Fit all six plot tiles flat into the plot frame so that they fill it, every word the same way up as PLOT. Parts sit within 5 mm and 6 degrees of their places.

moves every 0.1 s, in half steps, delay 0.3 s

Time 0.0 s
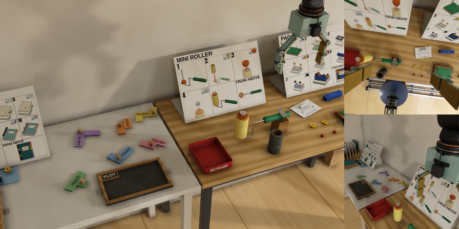C539 R627739616500600500593500536176e648560547

hold
B500503500
B500510500
B500519500
B500529500
B500538500
B500546500
B500553500
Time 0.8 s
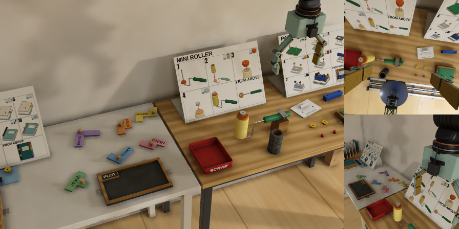C539 R619739612500600500593500536176e642560545

B500558500
B500561500
B500563500
B500564500
B500564500
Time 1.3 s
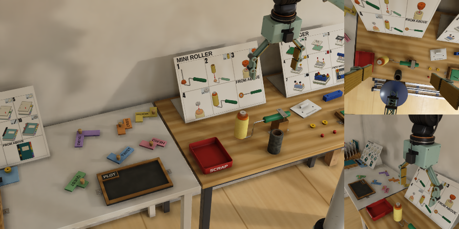C539 R590739601500600500593500536176e614560534

B500562500
B500558500
B499553500
B499547500
B501539500
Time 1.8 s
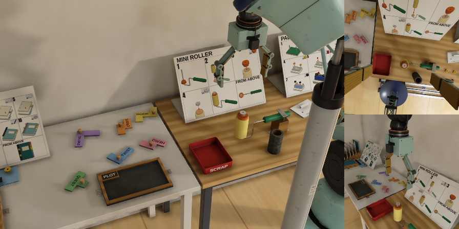C539 R559739590500600500593500536176e583560522

B501530499
B499521499
B499511500
hold
hold
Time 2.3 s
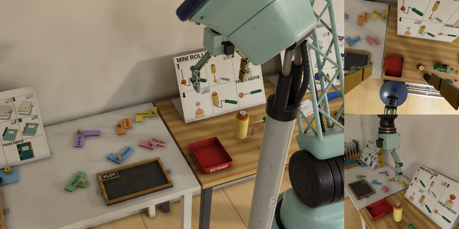C539 R544739583501600500593499535176e564560515

hold
hold
hold
hold
R490508508500502500460
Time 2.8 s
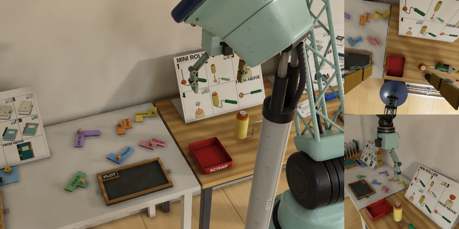C539 R543739583500600500593500536176e564560515

R478520518500504500460
R459538535500510500460
R444552549500514500460
R425566566500518500460
R413578576502520500460
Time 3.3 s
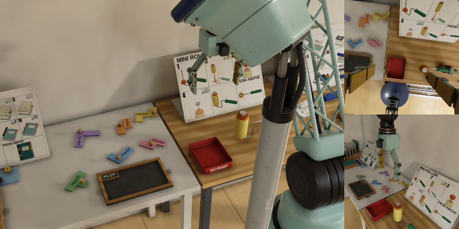C539 R537744589500600500595500530142e560564520

R408584579504520501460
R408584579504520503460
R408582581506522503460
R408582581506522503460
R406582579508520503460
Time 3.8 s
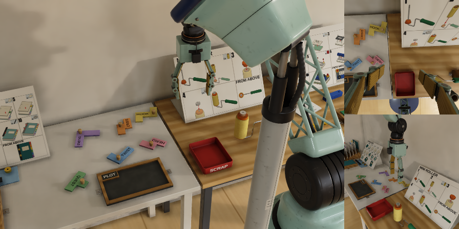C539 R513765609502600497599499512096e544587540

R408584579507520505460
R408584579507520505473
R413582578508520503500
R425572564508518503500
R442562550507512505500
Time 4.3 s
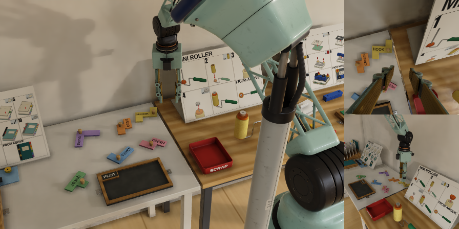C539 R489787630502600497600498492041e527618555

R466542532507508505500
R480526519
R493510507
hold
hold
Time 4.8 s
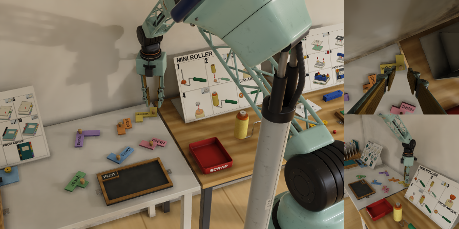C539 R478799640502600498599498483041e519639562

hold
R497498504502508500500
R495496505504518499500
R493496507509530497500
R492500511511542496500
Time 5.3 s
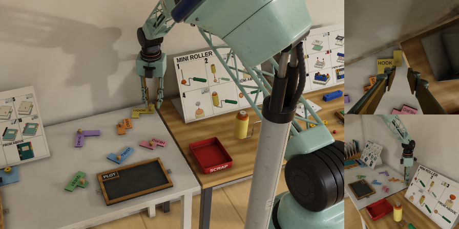C539 R478799640500600501598500479041e519637561

R490500512513552494500
R489500514514556492500
R488500512514556490500
R488500512512552488500
R492502511510544490500
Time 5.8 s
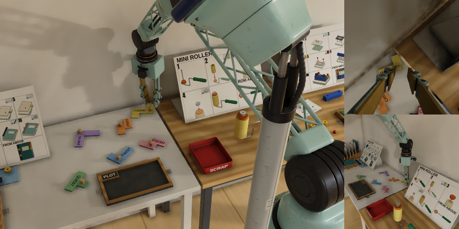C539 R475799643507599509579500439040e515637559

R495500507508530491500
R497500504505516495500
hold
hold
R500500500
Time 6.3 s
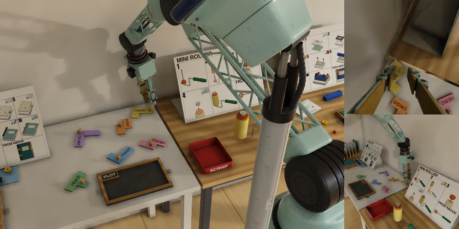C539 R473799645517598512557500418041e509643557

hold
R500502500
R501506496
R501514496
R500524498
R500532500
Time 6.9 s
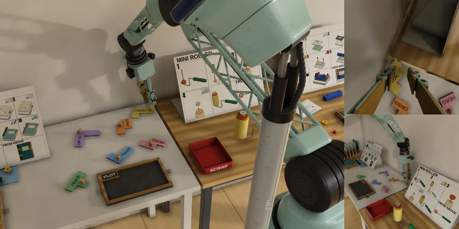C539 R473800645517598512558500418041e508643557

R500534500
R500528500500500500492
R500520500
R500512502
hold
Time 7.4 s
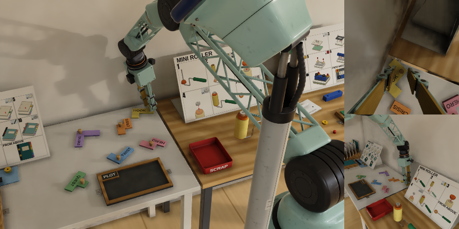C539 R473807645517598511557499418041e507649559

hold
hold
R500500500500500500476
R500500500
hold
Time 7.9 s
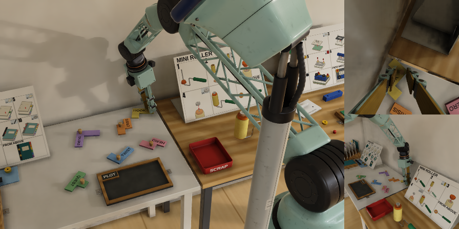C539 R473809645517598512557500418029e507650559

hold
hold
hold
R500486500
R499470496
R497448483
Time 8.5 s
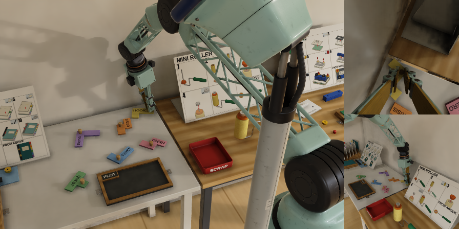C539 R473809645517598511557499418015e507650559

R494440466500498500500
R489454437500494500500
R484476412498492498500
R479494391496490497500
R477498380496488497500
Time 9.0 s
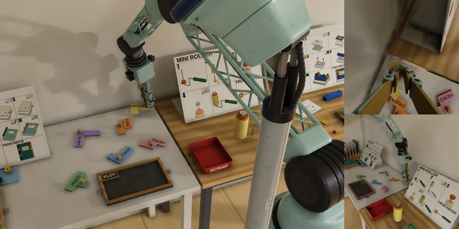C539 R472797637516598514559502420015e507635553

R476498376496488499500
R476500376494490499500
R478500376494490497500
R478500376494488497500
R478502374494488499500
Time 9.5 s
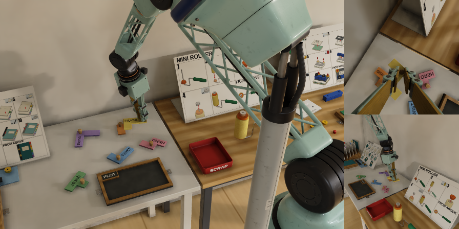C539 R465796602514598517569502427015e499619538

R478502374494490499500
R476502376496490499500
R476500376496488499500
R478500376496488499500
R477500378494488499500
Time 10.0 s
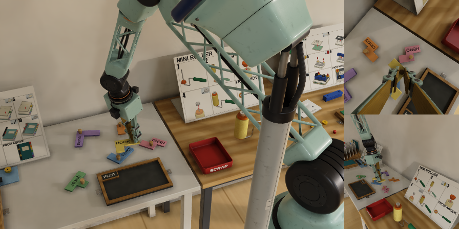C539 R459796568513598518577502436015e489609520

R480502389494490497500
R482504407496492497500
R487506435496494499500
R495508460
R497510483
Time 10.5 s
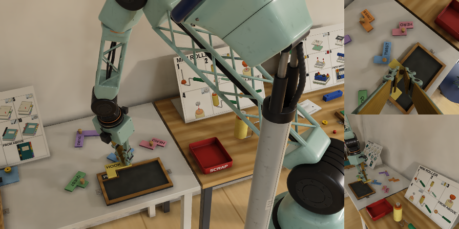C539 R453796539512597519583501444015e479604502

R499510496
R500508500
hold
hold
hold
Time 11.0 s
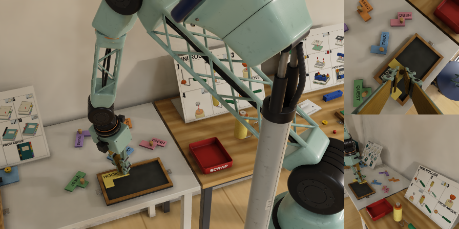C539 R453799536512598517583500444015e476605500

R500508500
R502516500
R502522500
R500522500
R500520500
R500516500
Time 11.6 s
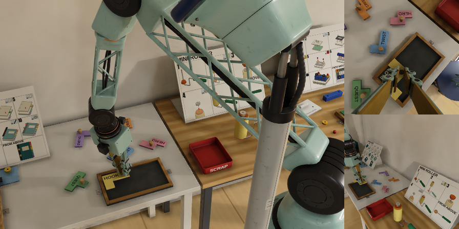C539 R453802536512598517583500444015e475607501

R500514500
R500512500
R498508502
R498504502
R498504500
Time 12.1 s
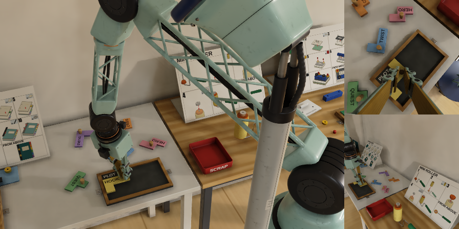C539 R453806536512598517583500444015e473611502

R498504500
hold
hold
R500500502500500500512
hold
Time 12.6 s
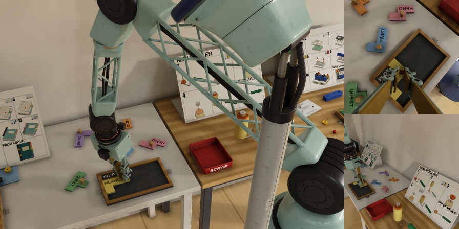C539 R452807536512598517583500444015e473612502

R500500500
hold
hold
hold
R500486500500500500513
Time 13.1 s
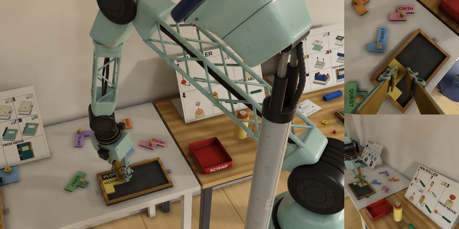C539 R452807536512598517583500444028e473612502

R497470504500498500500
R487464516500488502500
R476472530498476502500
R467484545496464501500
R460494554496458501500
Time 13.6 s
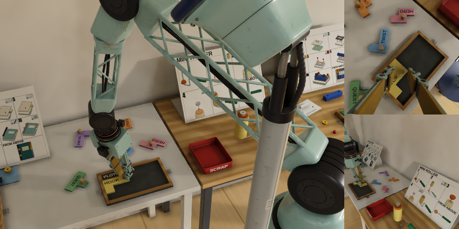C539 R451802537510598518585500448041e475608501

R455502557496456501500
R455502555496456501500
R458498553495456503500
R460500554497458504500
R462502554497458504500
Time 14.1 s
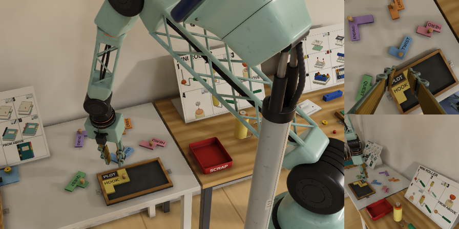C539 R440800552504599515599498487041e478610508

R460500554497458504500
R457498555498456502500
R457500555496456501500
R455502555496456501500
R454500563498450502500
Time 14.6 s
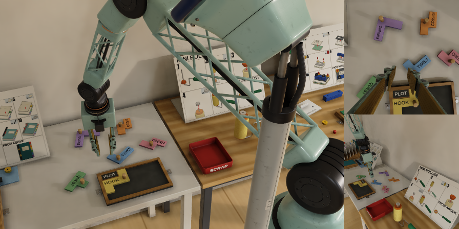C539 R430800565498599512597499523041e480616516

R449502566498446502500
R446502572496444499500
R441502577496438497500
R436502584496434497500
R436502584498434500500
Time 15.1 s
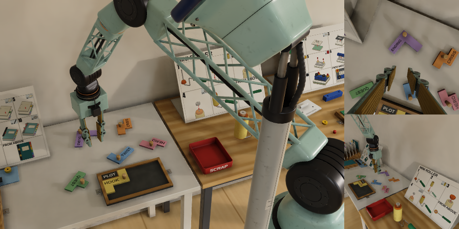C539 R417800582497600505575499566041e479629525

R439504578500438500500
R452504562502450500500
R465506545504466501500
R481506525504482501500
R492504511
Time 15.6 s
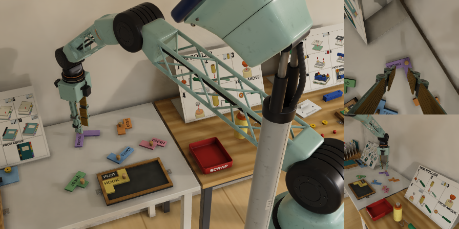C539 R401800603501600498527502596041e475656535

R497502504504498503500
hold
hold
R499506496
R499510492
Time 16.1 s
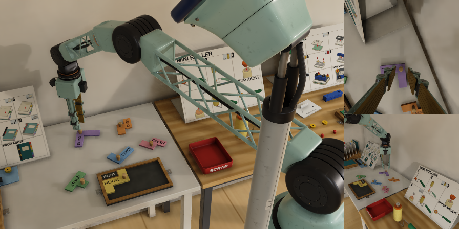C539 R398800606500600500518500598041e475661535

R499520494
R498528498
R500532500
R500532500500500500492
R500522500
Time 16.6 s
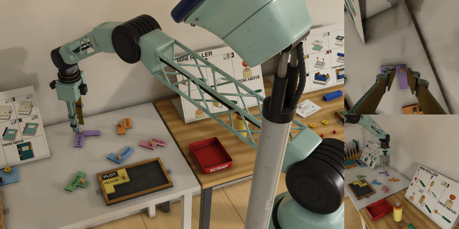C539 R398805605500600500518500598041e474662535

R500514500
hold
hold
hold
R500500500500500500476
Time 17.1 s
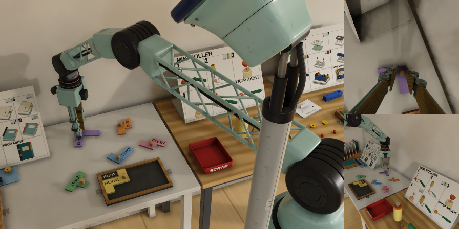C539 R398810605500600500518500598033e473667536

hold
hold
hold
hold
hold
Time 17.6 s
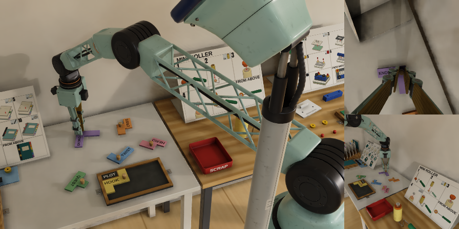C539 R398810605500600500518500598016e473667536

R500486500
R502470498500502500500
R514448492500506500500
R527438485500512500500
R554452469498524500500
R577474455498534498500
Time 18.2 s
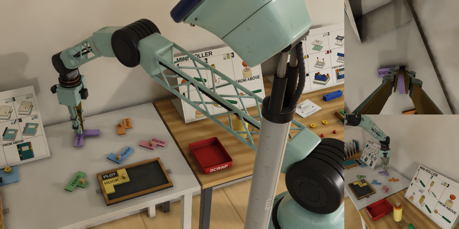C539 R399804605500600501520499598016e474660535

R596492444496540497500
R604496440496544497500
R611500439494548497500
R611500437495548495500
R609498435495546495500
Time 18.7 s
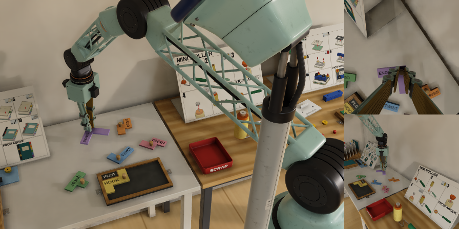C539 R417797594498600502546499589016e483631531

R609500436495546495500
R611502437495548495500
R609500436495548495500
R609500436495548495500
R607502438495546495500
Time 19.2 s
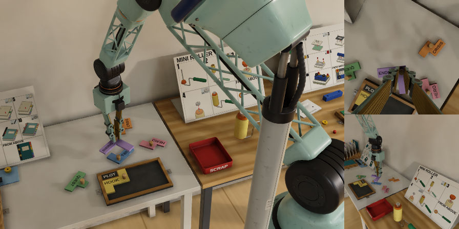C539 R447797577498600502580501560016e494612528

R597502445495542495500
R582502452495536495500
R557504468495524495500
R534510482497514495500
R514510490
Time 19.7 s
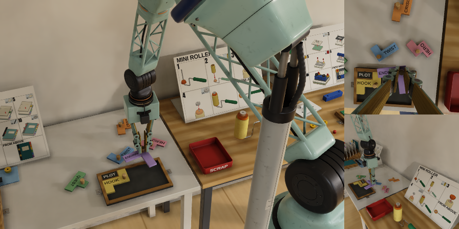C539 R477797559498600502598501518016e504601528

R502510498498502498500
R500508502
hold
R500502500
hold
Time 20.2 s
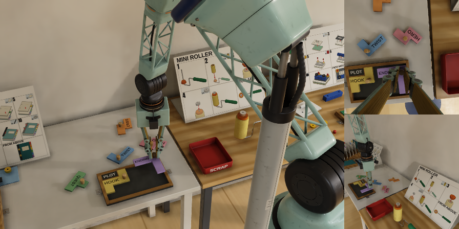C539 R482799556500600500599500512016e504602529

hold
hold
R500506500
R500516498
R500522500
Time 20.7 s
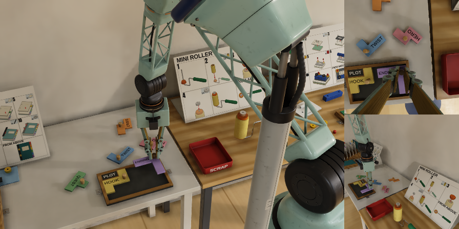C539 R482800557500600500599500512016e504602529

R500520500
R500518500
R500518500
R500516500
R502512500
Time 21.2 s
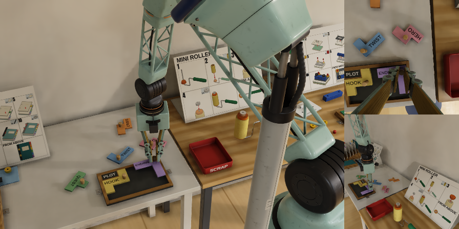C539 R482805556500600500599500512016e503606531

R502506500
R502504500
R500504502
R500504502
hold
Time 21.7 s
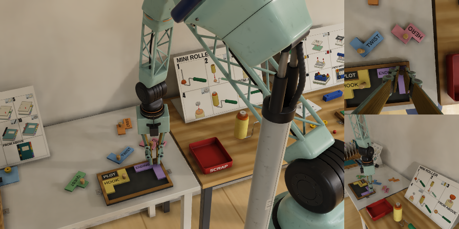C539 R482807557500600500599500512016e502609533

hold
hold
R500498502
R500500502
hold
hold
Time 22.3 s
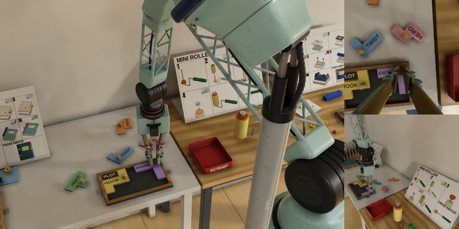C539 R482808557500600500599500512016e502609533

hold
R500500500500500500511
hold
hold
hold
hold
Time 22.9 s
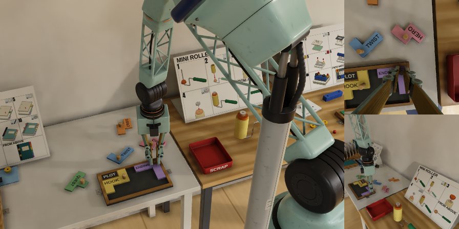C539 R482808557500600500599500512017e502609533

hold
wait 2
R500486500
R500470500500498500513
R494462501500488500500
R483466503500474500500
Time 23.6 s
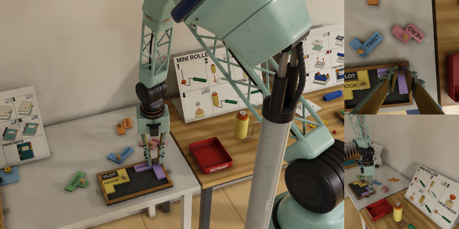C539 R482807557500600500599500512027e502608533

R470482507498454500500
R460494509498434500500
R452502509500422500500
R450500509500418500500
R449498511500416500500
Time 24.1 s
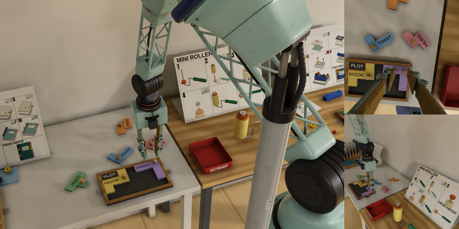C539 R475800559500600500586500551040e502604529

R449502511500416502500
R450502509502418502500
R449500511502418502500
R447500511502416502500
R447500511500416502500
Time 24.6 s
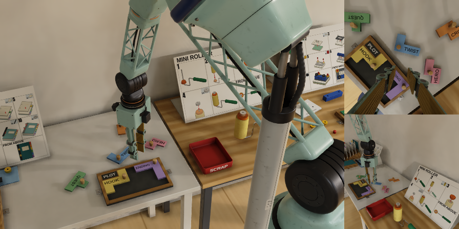C539 R462800561501600500531500595040e495608526

R452500509500418502500
R453500510502422502500
R458500507502434502500
R471502505502454502500
R485504503500474502500
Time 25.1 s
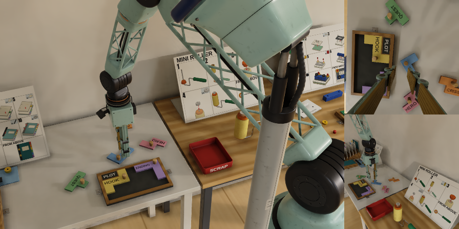C539 R448800564501600500449501586040e490613524

R496502501500490502500
R498500502
hold
hold
R502504498
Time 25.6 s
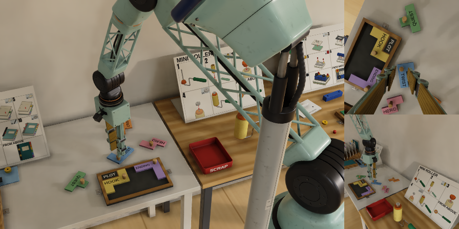C539 R444800565500600500435500576040e488614524

R502510498
R500520500
R500528500
R500532500
R500530500502498500492
R500522500
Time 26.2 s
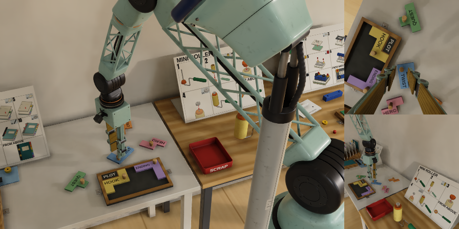C539 R445805564500600500435501576040e487617525

R500514500
R500506500
hold
hold
R500498500500500500476
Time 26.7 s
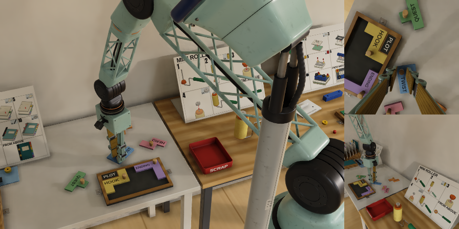C539 R445810565500600500434500575032e485621526

hold
hold
hold
hold
hold
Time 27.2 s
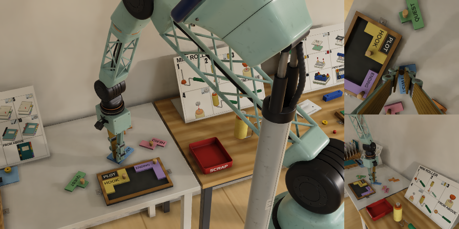C539 R444810564500600500434500575016e485621526

R500486500
R502468498500502500500
R511448486500512500500
R520442469498522500500
R537456444498540500500
R551478422498554498500
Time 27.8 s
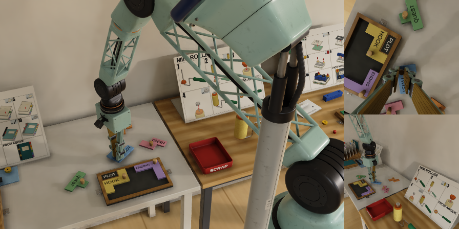C539 R445803563500600501437499578015e487615524

R557496413498560498500
R552498418496556497500
R539504440496542497500
R525508464494526497500
R511510484494512497500
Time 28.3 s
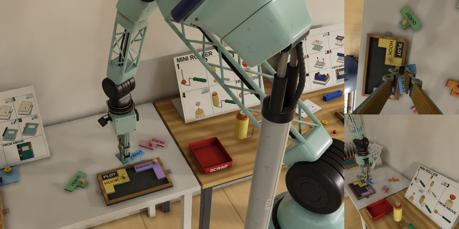C539 R458797544499600502480498598015e490602515

R503510496
R500508500
hold
hold
R500500500502500500500
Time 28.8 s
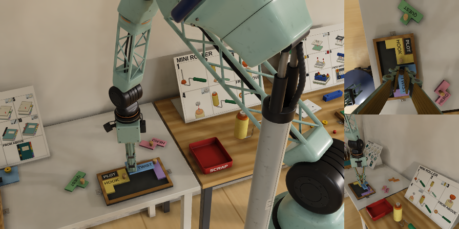C539 R461799539500600500492500600015e489603515

hold
hold
R500508500
R500516500
R500520502
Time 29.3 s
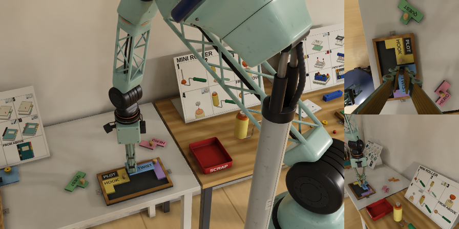C539 R461799539500600500492500600015e489603515

R500520502
R500520500
R500520500
R500514500
R500510500
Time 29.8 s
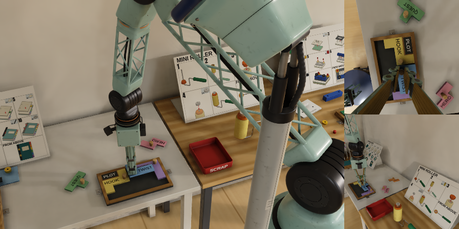C539 R461805539500600500492500600015e487607517

R500508500
R500506502
hold
R500502502
hold
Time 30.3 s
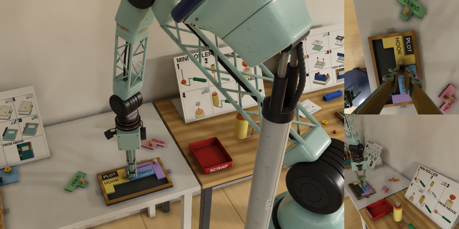C539 R461807539500600500492500600015e486610518

hold
hold
R500500500500500500511
hold
hold
hold
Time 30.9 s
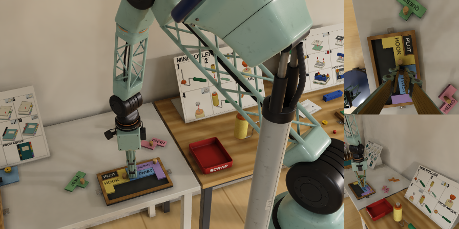C539 R461808540500600500492500600016e486610518

hold
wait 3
R500488500
R500474502500500500514
R498464512
R493464529500498500500
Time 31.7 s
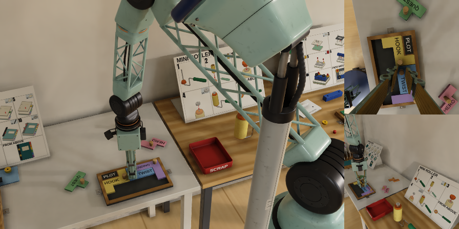C539 R461808540500600500492500600027e486609518

R486478556500496500500
R479492580500496500500
R475502601498494500500
R471502613500492500500
R470500621502494500500
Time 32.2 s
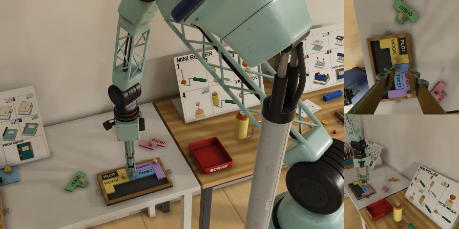C539 R459800549500600501490499599041e491606520

R470500621504494501500
R468500618504492503500
R470502619504492503500
R470502621506494503500
R470502619506494503500
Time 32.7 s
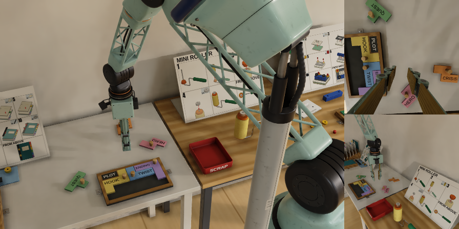C539 R450800583501600498482502598041e495619534

R473502605506494503500
R476504589506494503500
R482504564
R489504539
R495504515
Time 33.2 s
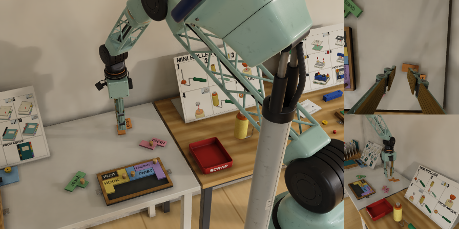C539 R443800612501600498476503597041e497636546

hold
R500500500
hold
hold
R500506500
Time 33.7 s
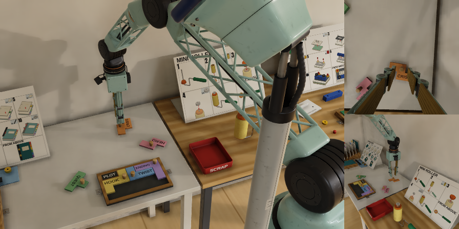C539 R442800617500600499476500597041e497639547

R500510500
R500520500
R500528498
R500532498
R500530500500498500492
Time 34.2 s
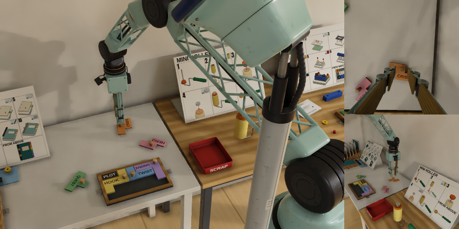C539 R442802617500600500476500597041e496640548

R500524500
R500516500
hold
hold
hold
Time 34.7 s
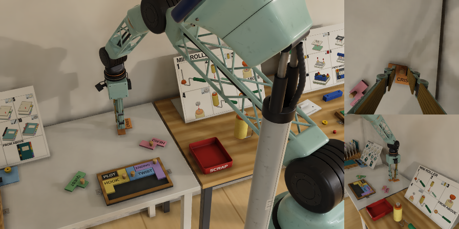C539 R442810617500600499475501597033e495645549

R500500502500502500476
hold
R500500500
hold
hold
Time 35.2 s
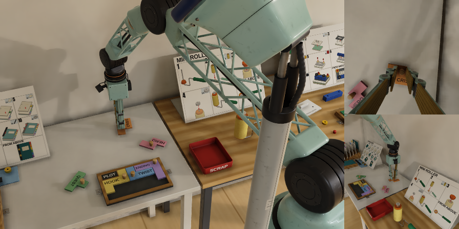C539 R442810617500600500476500597016e495645549

hold
R500484500
R500466498
R507446483500508500500
R517442464500518500500
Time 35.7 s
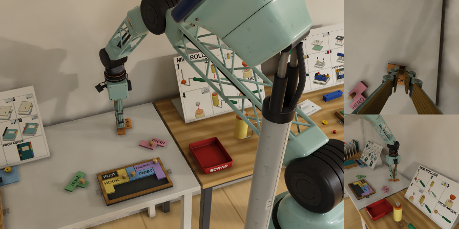C539 R442808617500600500476500597016e496644549

R530456436500532498500
R542478412496544497500
R552496394496552497500
R556498384494558497500
R558498382494560497500
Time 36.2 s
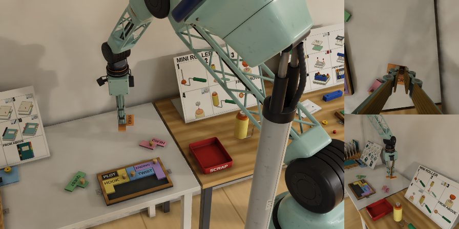C539 R448797604499600502499498600016e498625541

R558502382494560497500
R558502381494560497500
R556500380494560497500
R558500382494560497500
R558502382492560497500
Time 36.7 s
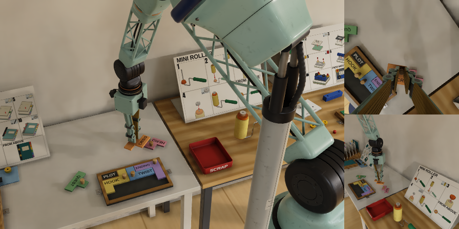C539 R463797572498600503553499585016e500608530

R552502394494554497500
R545502409494546497500
R532504437494534497500
R519508461494520497500
R509512483494510497500
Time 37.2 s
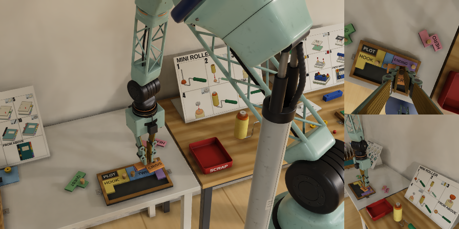C539 R477797543499600502588500547016e499598520

R503510496
R500506502
R500504500
hold
hold
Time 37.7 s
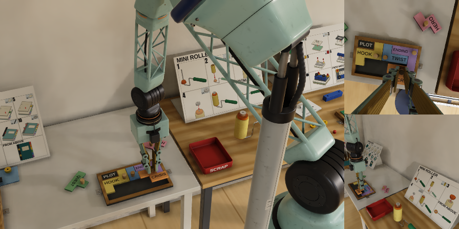C539 R480799538500600500592500538016e498599520

hold
R500508500
R500516500
R500522502
R500522500
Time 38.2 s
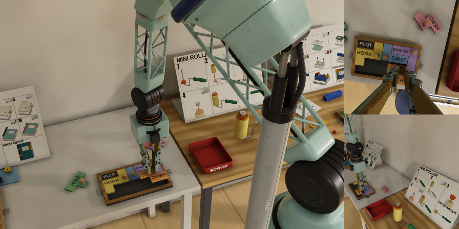C539 R480800538500600500592500538016e497600520

R500520500
R500518500502500500500
R500514500
R500512500
R502508500
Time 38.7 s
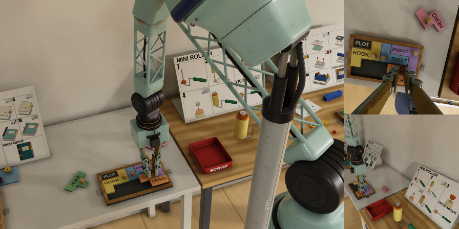C539 R480806538500600500592500539016e495605523

R502504500
R502502500
R502502500
R500502502
hold
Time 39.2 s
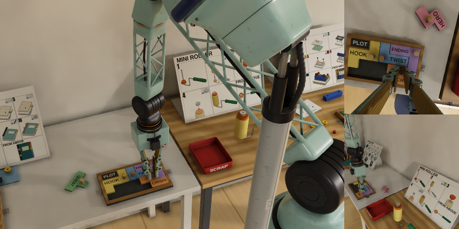C539 R480808538500600500592500538016e494607524

hold
hold
R500502500500500500511
hold
hold
hold
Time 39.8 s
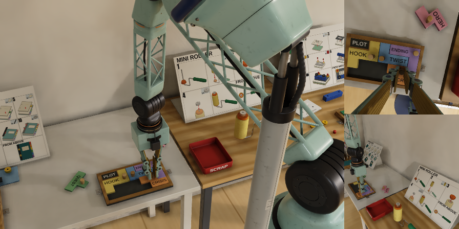C539 R480808538500600500592500538016e494607524

hold
hold
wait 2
R500488500
R500474502500498500513
R500464510500492500500
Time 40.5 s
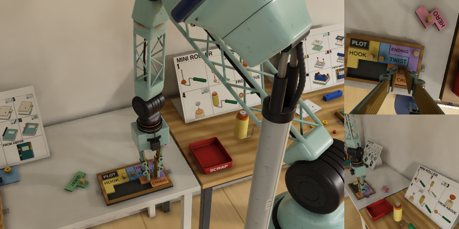C539 R480808538500600500592500538027e494607524

R500464522500484500500
R498476546498470500500
R496492568498456500500
R492502590500444500500
R492500598502436500500
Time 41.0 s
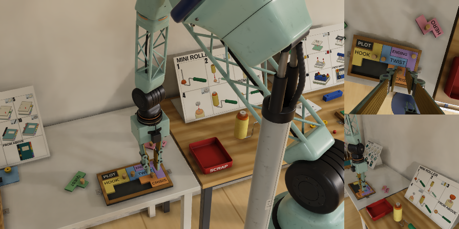C539 R480800545500600500584500554027e499601523

R493498604502432500500
R493502606502430500500
R494502599502436500500
R494500586504444501500
R496500568506456501500
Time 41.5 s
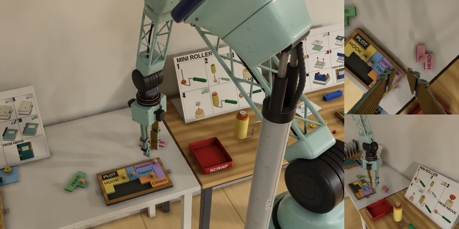C539 R478800572500600498537502593040e506607535

R496502542504472501500
R498504522504486501500
hold
hold
R500500498
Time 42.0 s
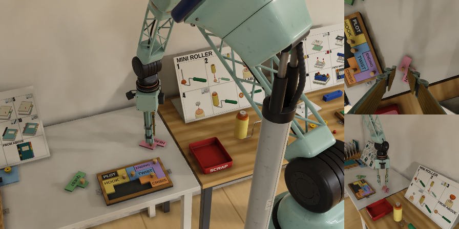C539 R477800585500600498509502600040e509612541

R502504498
R502510500
R502520500
R500528500
R500532500
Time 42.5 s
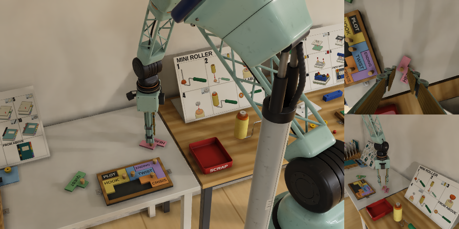C539 R477802585500600500508500600040e509612541

R500532500500500500493
R500524500
R500512500
R500504498
hold
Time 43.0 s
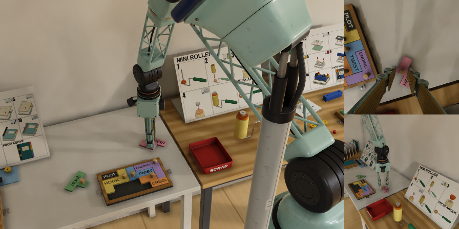C539 R477809585500600500508500600036e507618544

hold
R500500500500500500476
hold
hold
hold
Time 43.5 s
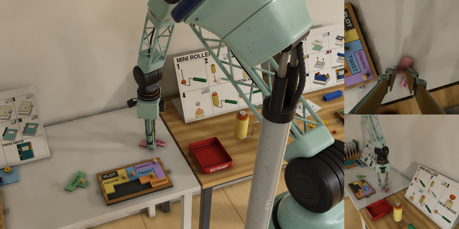C539 R477810585500600500508500600018e507619544

hold
hold
R500486500
R500470500
R496450491500510500500
R489442482500522500500
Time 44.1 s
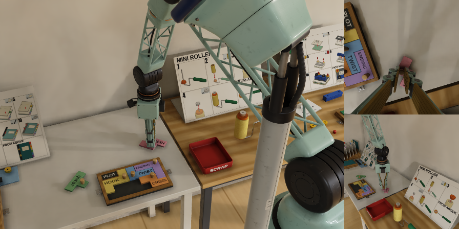C539 R477808585500600500509500600016e507618543

R482454462498542500500
R475476447498558500500
R470494440498566498500
R469498437498570498500
R469500437498570500500
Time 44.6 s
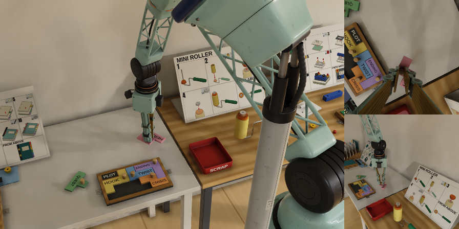C539 R473797576500600501544500590016e507607535

R471502436498570502500
R471500436498570502500
R471498438498570502500
R468500439498570500500
R469500437498570500500
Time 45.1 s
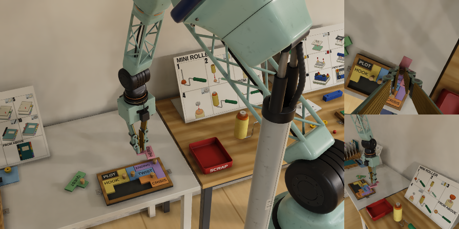C539 R466797560500600501587499549016e498604525

R469500437498570502500
R471498438498570502500
R471500438498570502500
R471500438498570500500
R470500440498570500500
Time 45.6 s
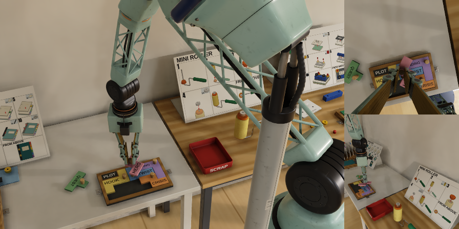C539 R457797544500600501599500484016e489603515

R472500440498566502500
R476504451498554502500
R486506467498536502500
R493508482498520500500
R497508493
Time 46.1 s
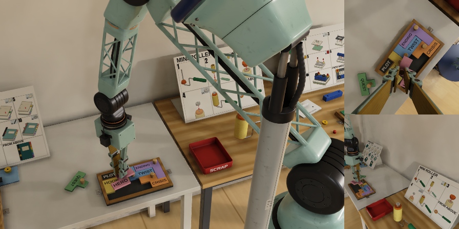C539 R449797527500600501569500428016e482602504

R498506500
R500506502
hold
hold
hold
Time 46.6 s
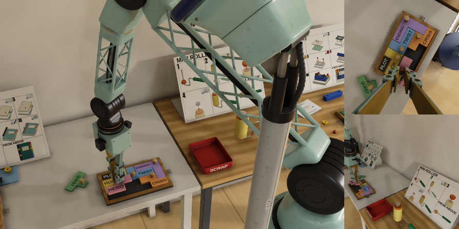C539 R448799526501600500565499424016e480603504

R500506500
R500516500
R500522500
R500522500
R500520500
R500518500
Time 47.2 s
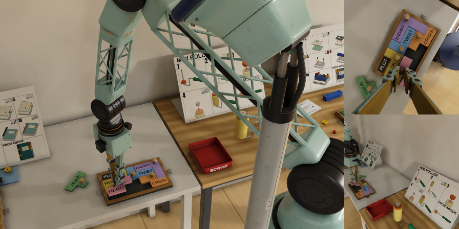C539 R448803526501600500565499424016e479606504

R500514500
R500510500
R500508500
R500506500
R498504500
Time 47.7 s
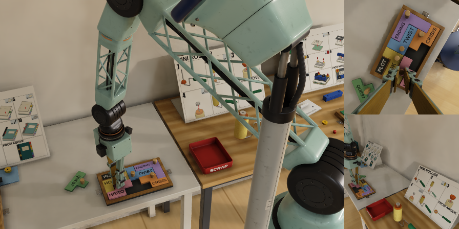C539 R448807526500600500565500424016e477609506

R498502500
hold
R500502500
hold
hold
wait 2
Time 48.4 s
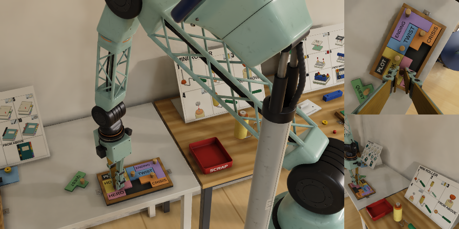C539 R448808526500600500565500424016e476610506

R500502500500500500511
hold
hold
hold
hold
hold
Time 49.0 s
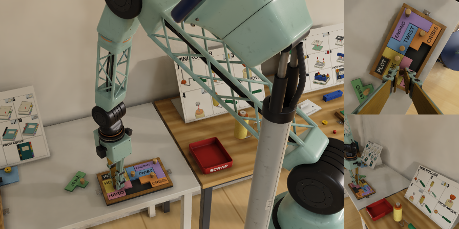C539 R448808526500600500565500424027e476610506

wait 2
R500486500
R498474500500502500513
R489464502500508500500
R475464506500516500500
R452476509500530500500
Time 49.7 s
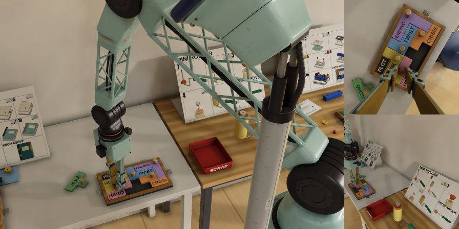C539 R448804526500600500564500423027e477608505

R429492511500546500500
R405502517500560500500
R395502520500568500500
R399500518500564502500
R416502515502552502500
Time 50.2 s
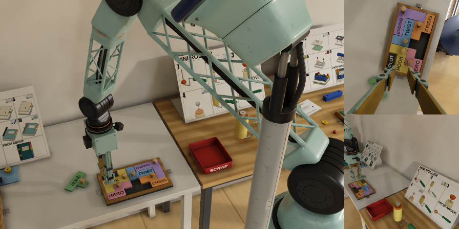C539 R430800529501600500528500404040e475609501

R441500510501536504500
R467504504501522504500
R487504504501510504500
R496500501
hold
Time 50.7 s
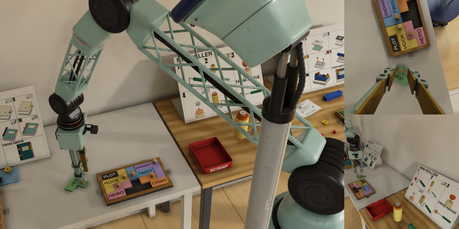C539 R413801532502600499490499400040e468617500

hold
R500504500
R498510500
R498520500
R500528500
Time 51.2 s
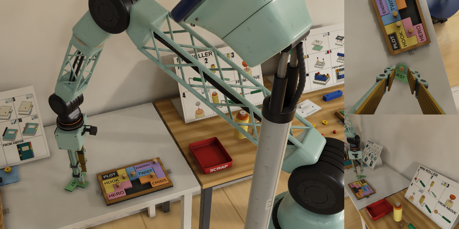C539 R413801532500600500490500400040e468617500

R500532500
R500532500500500500492
R500522500
R502514500
hold
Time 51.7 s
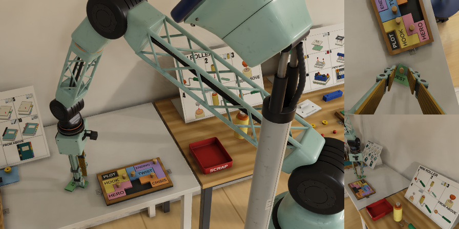C539 R412808532500600499491499400040e465623501

hold
hold
R500500500500500500476
hold
hold
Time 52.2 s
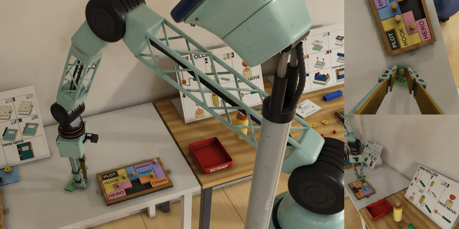C539 R413810532500600500491500400029e465624502

hold
hold
hold
R500486500
R500470498500498500500
R508450499500490500500
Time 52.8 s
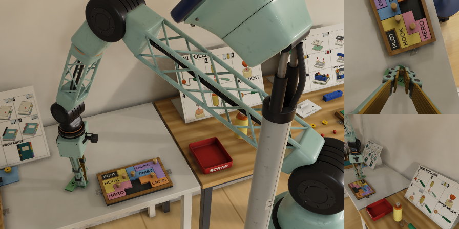C539 R413810532500600500491500400016e465624502

R516442501500478500500
R533454500500460498500
R545476500500442498500
R553494499498430498500
R557496500498426498500
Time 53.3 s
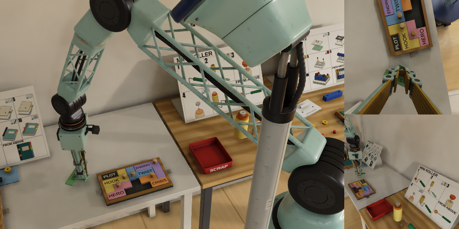C539 R416798532499600501508501400016e470613500

R559500501498424498500
R559502499498424498500
R559500501500424498500
R559498499500424498500
R559500499500424498500
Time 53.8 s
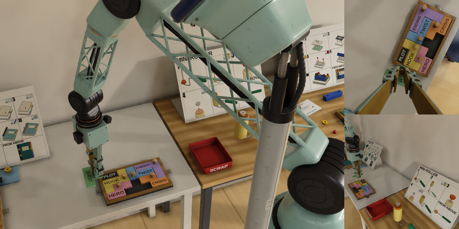C539 R433797532499600500575501434016e477607503

R559500501499426496500
R559498501499424496500
R559498501500424498500
R559500499500424498500
R555502498500428498500
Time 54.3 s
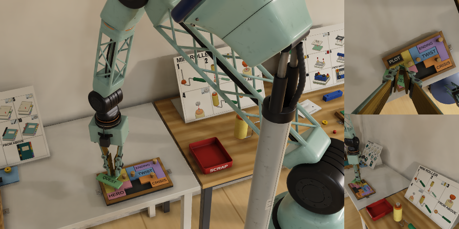C539 R448797532499600500600501494016e483602506

R551502499498432498500
R542502502498446498500
R528504501500464498500
R514508499500480498500
R506508499
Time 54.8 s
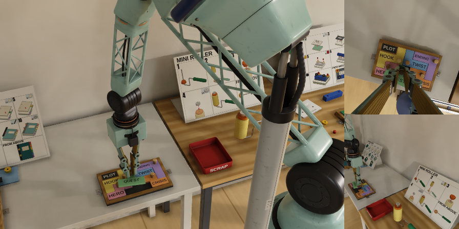C539 R463797532499600500582501558016e489600511

R502506500
R500506500
hold
hold
hold
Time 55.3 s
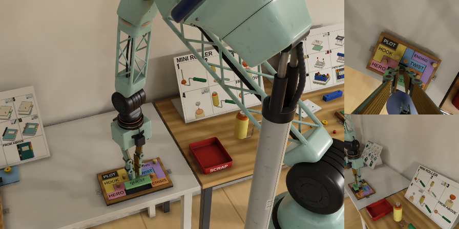C539 R464799532500600500578500562016e488601512

R500508500
R500516500
R500522500
R500520500
R500518502
R500518500
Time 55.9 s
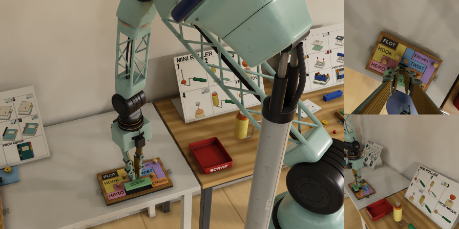C539 R464802532500600500578500562016e487604513

R500516500
R500512500
R500508500
R500506500
hold
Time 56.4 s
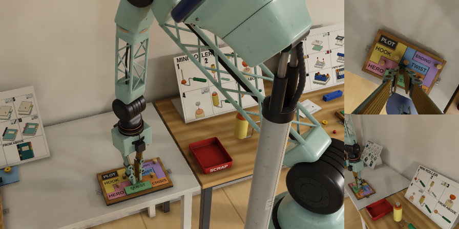C539 R464807532500600500578500562016e485607515

hold
R500502500500500500511
hold
hold
hold
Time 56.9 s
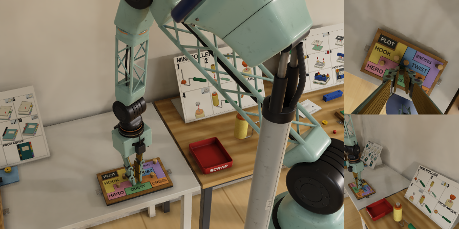C539 R464808532500600500578500562016e485608515

hold
hold
R500484500500500500540
R500464500500500500540
R500438500500500500535
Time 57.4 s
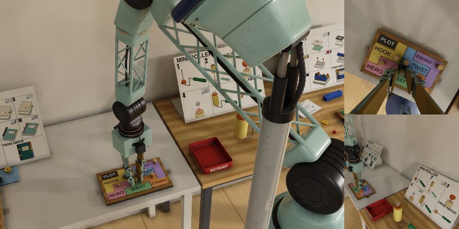C539 R464808532500600500578500562030e485608515

R500422500
R500412500
R500414500
R500434500
R500456500
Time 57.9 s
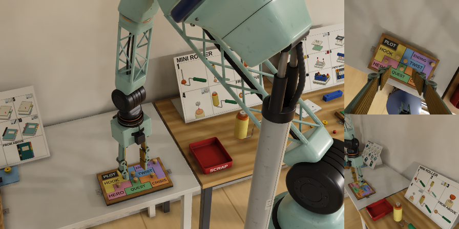C539 R464788532499600501578500562071e492594508

R500480502
hold
R500502500
hold
hold
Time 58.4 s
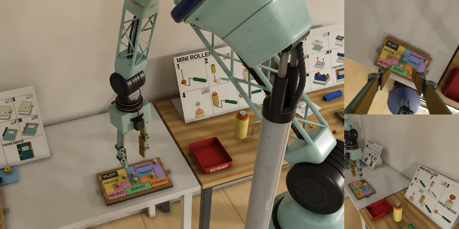C539 R464780532500600500578500562071e498586504

hold
hold
hold
hold
hold
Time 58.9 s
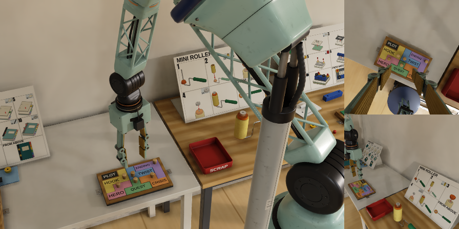C539 R464780532500600500578500562071e498586504

hold
hold
hold
hold
hold
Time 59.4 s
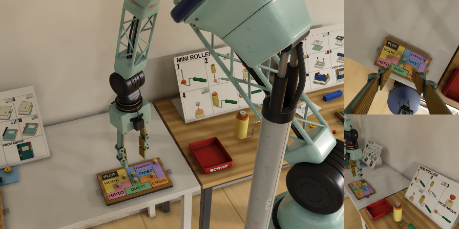C539 R464780532500600500578500562071e498586504

done
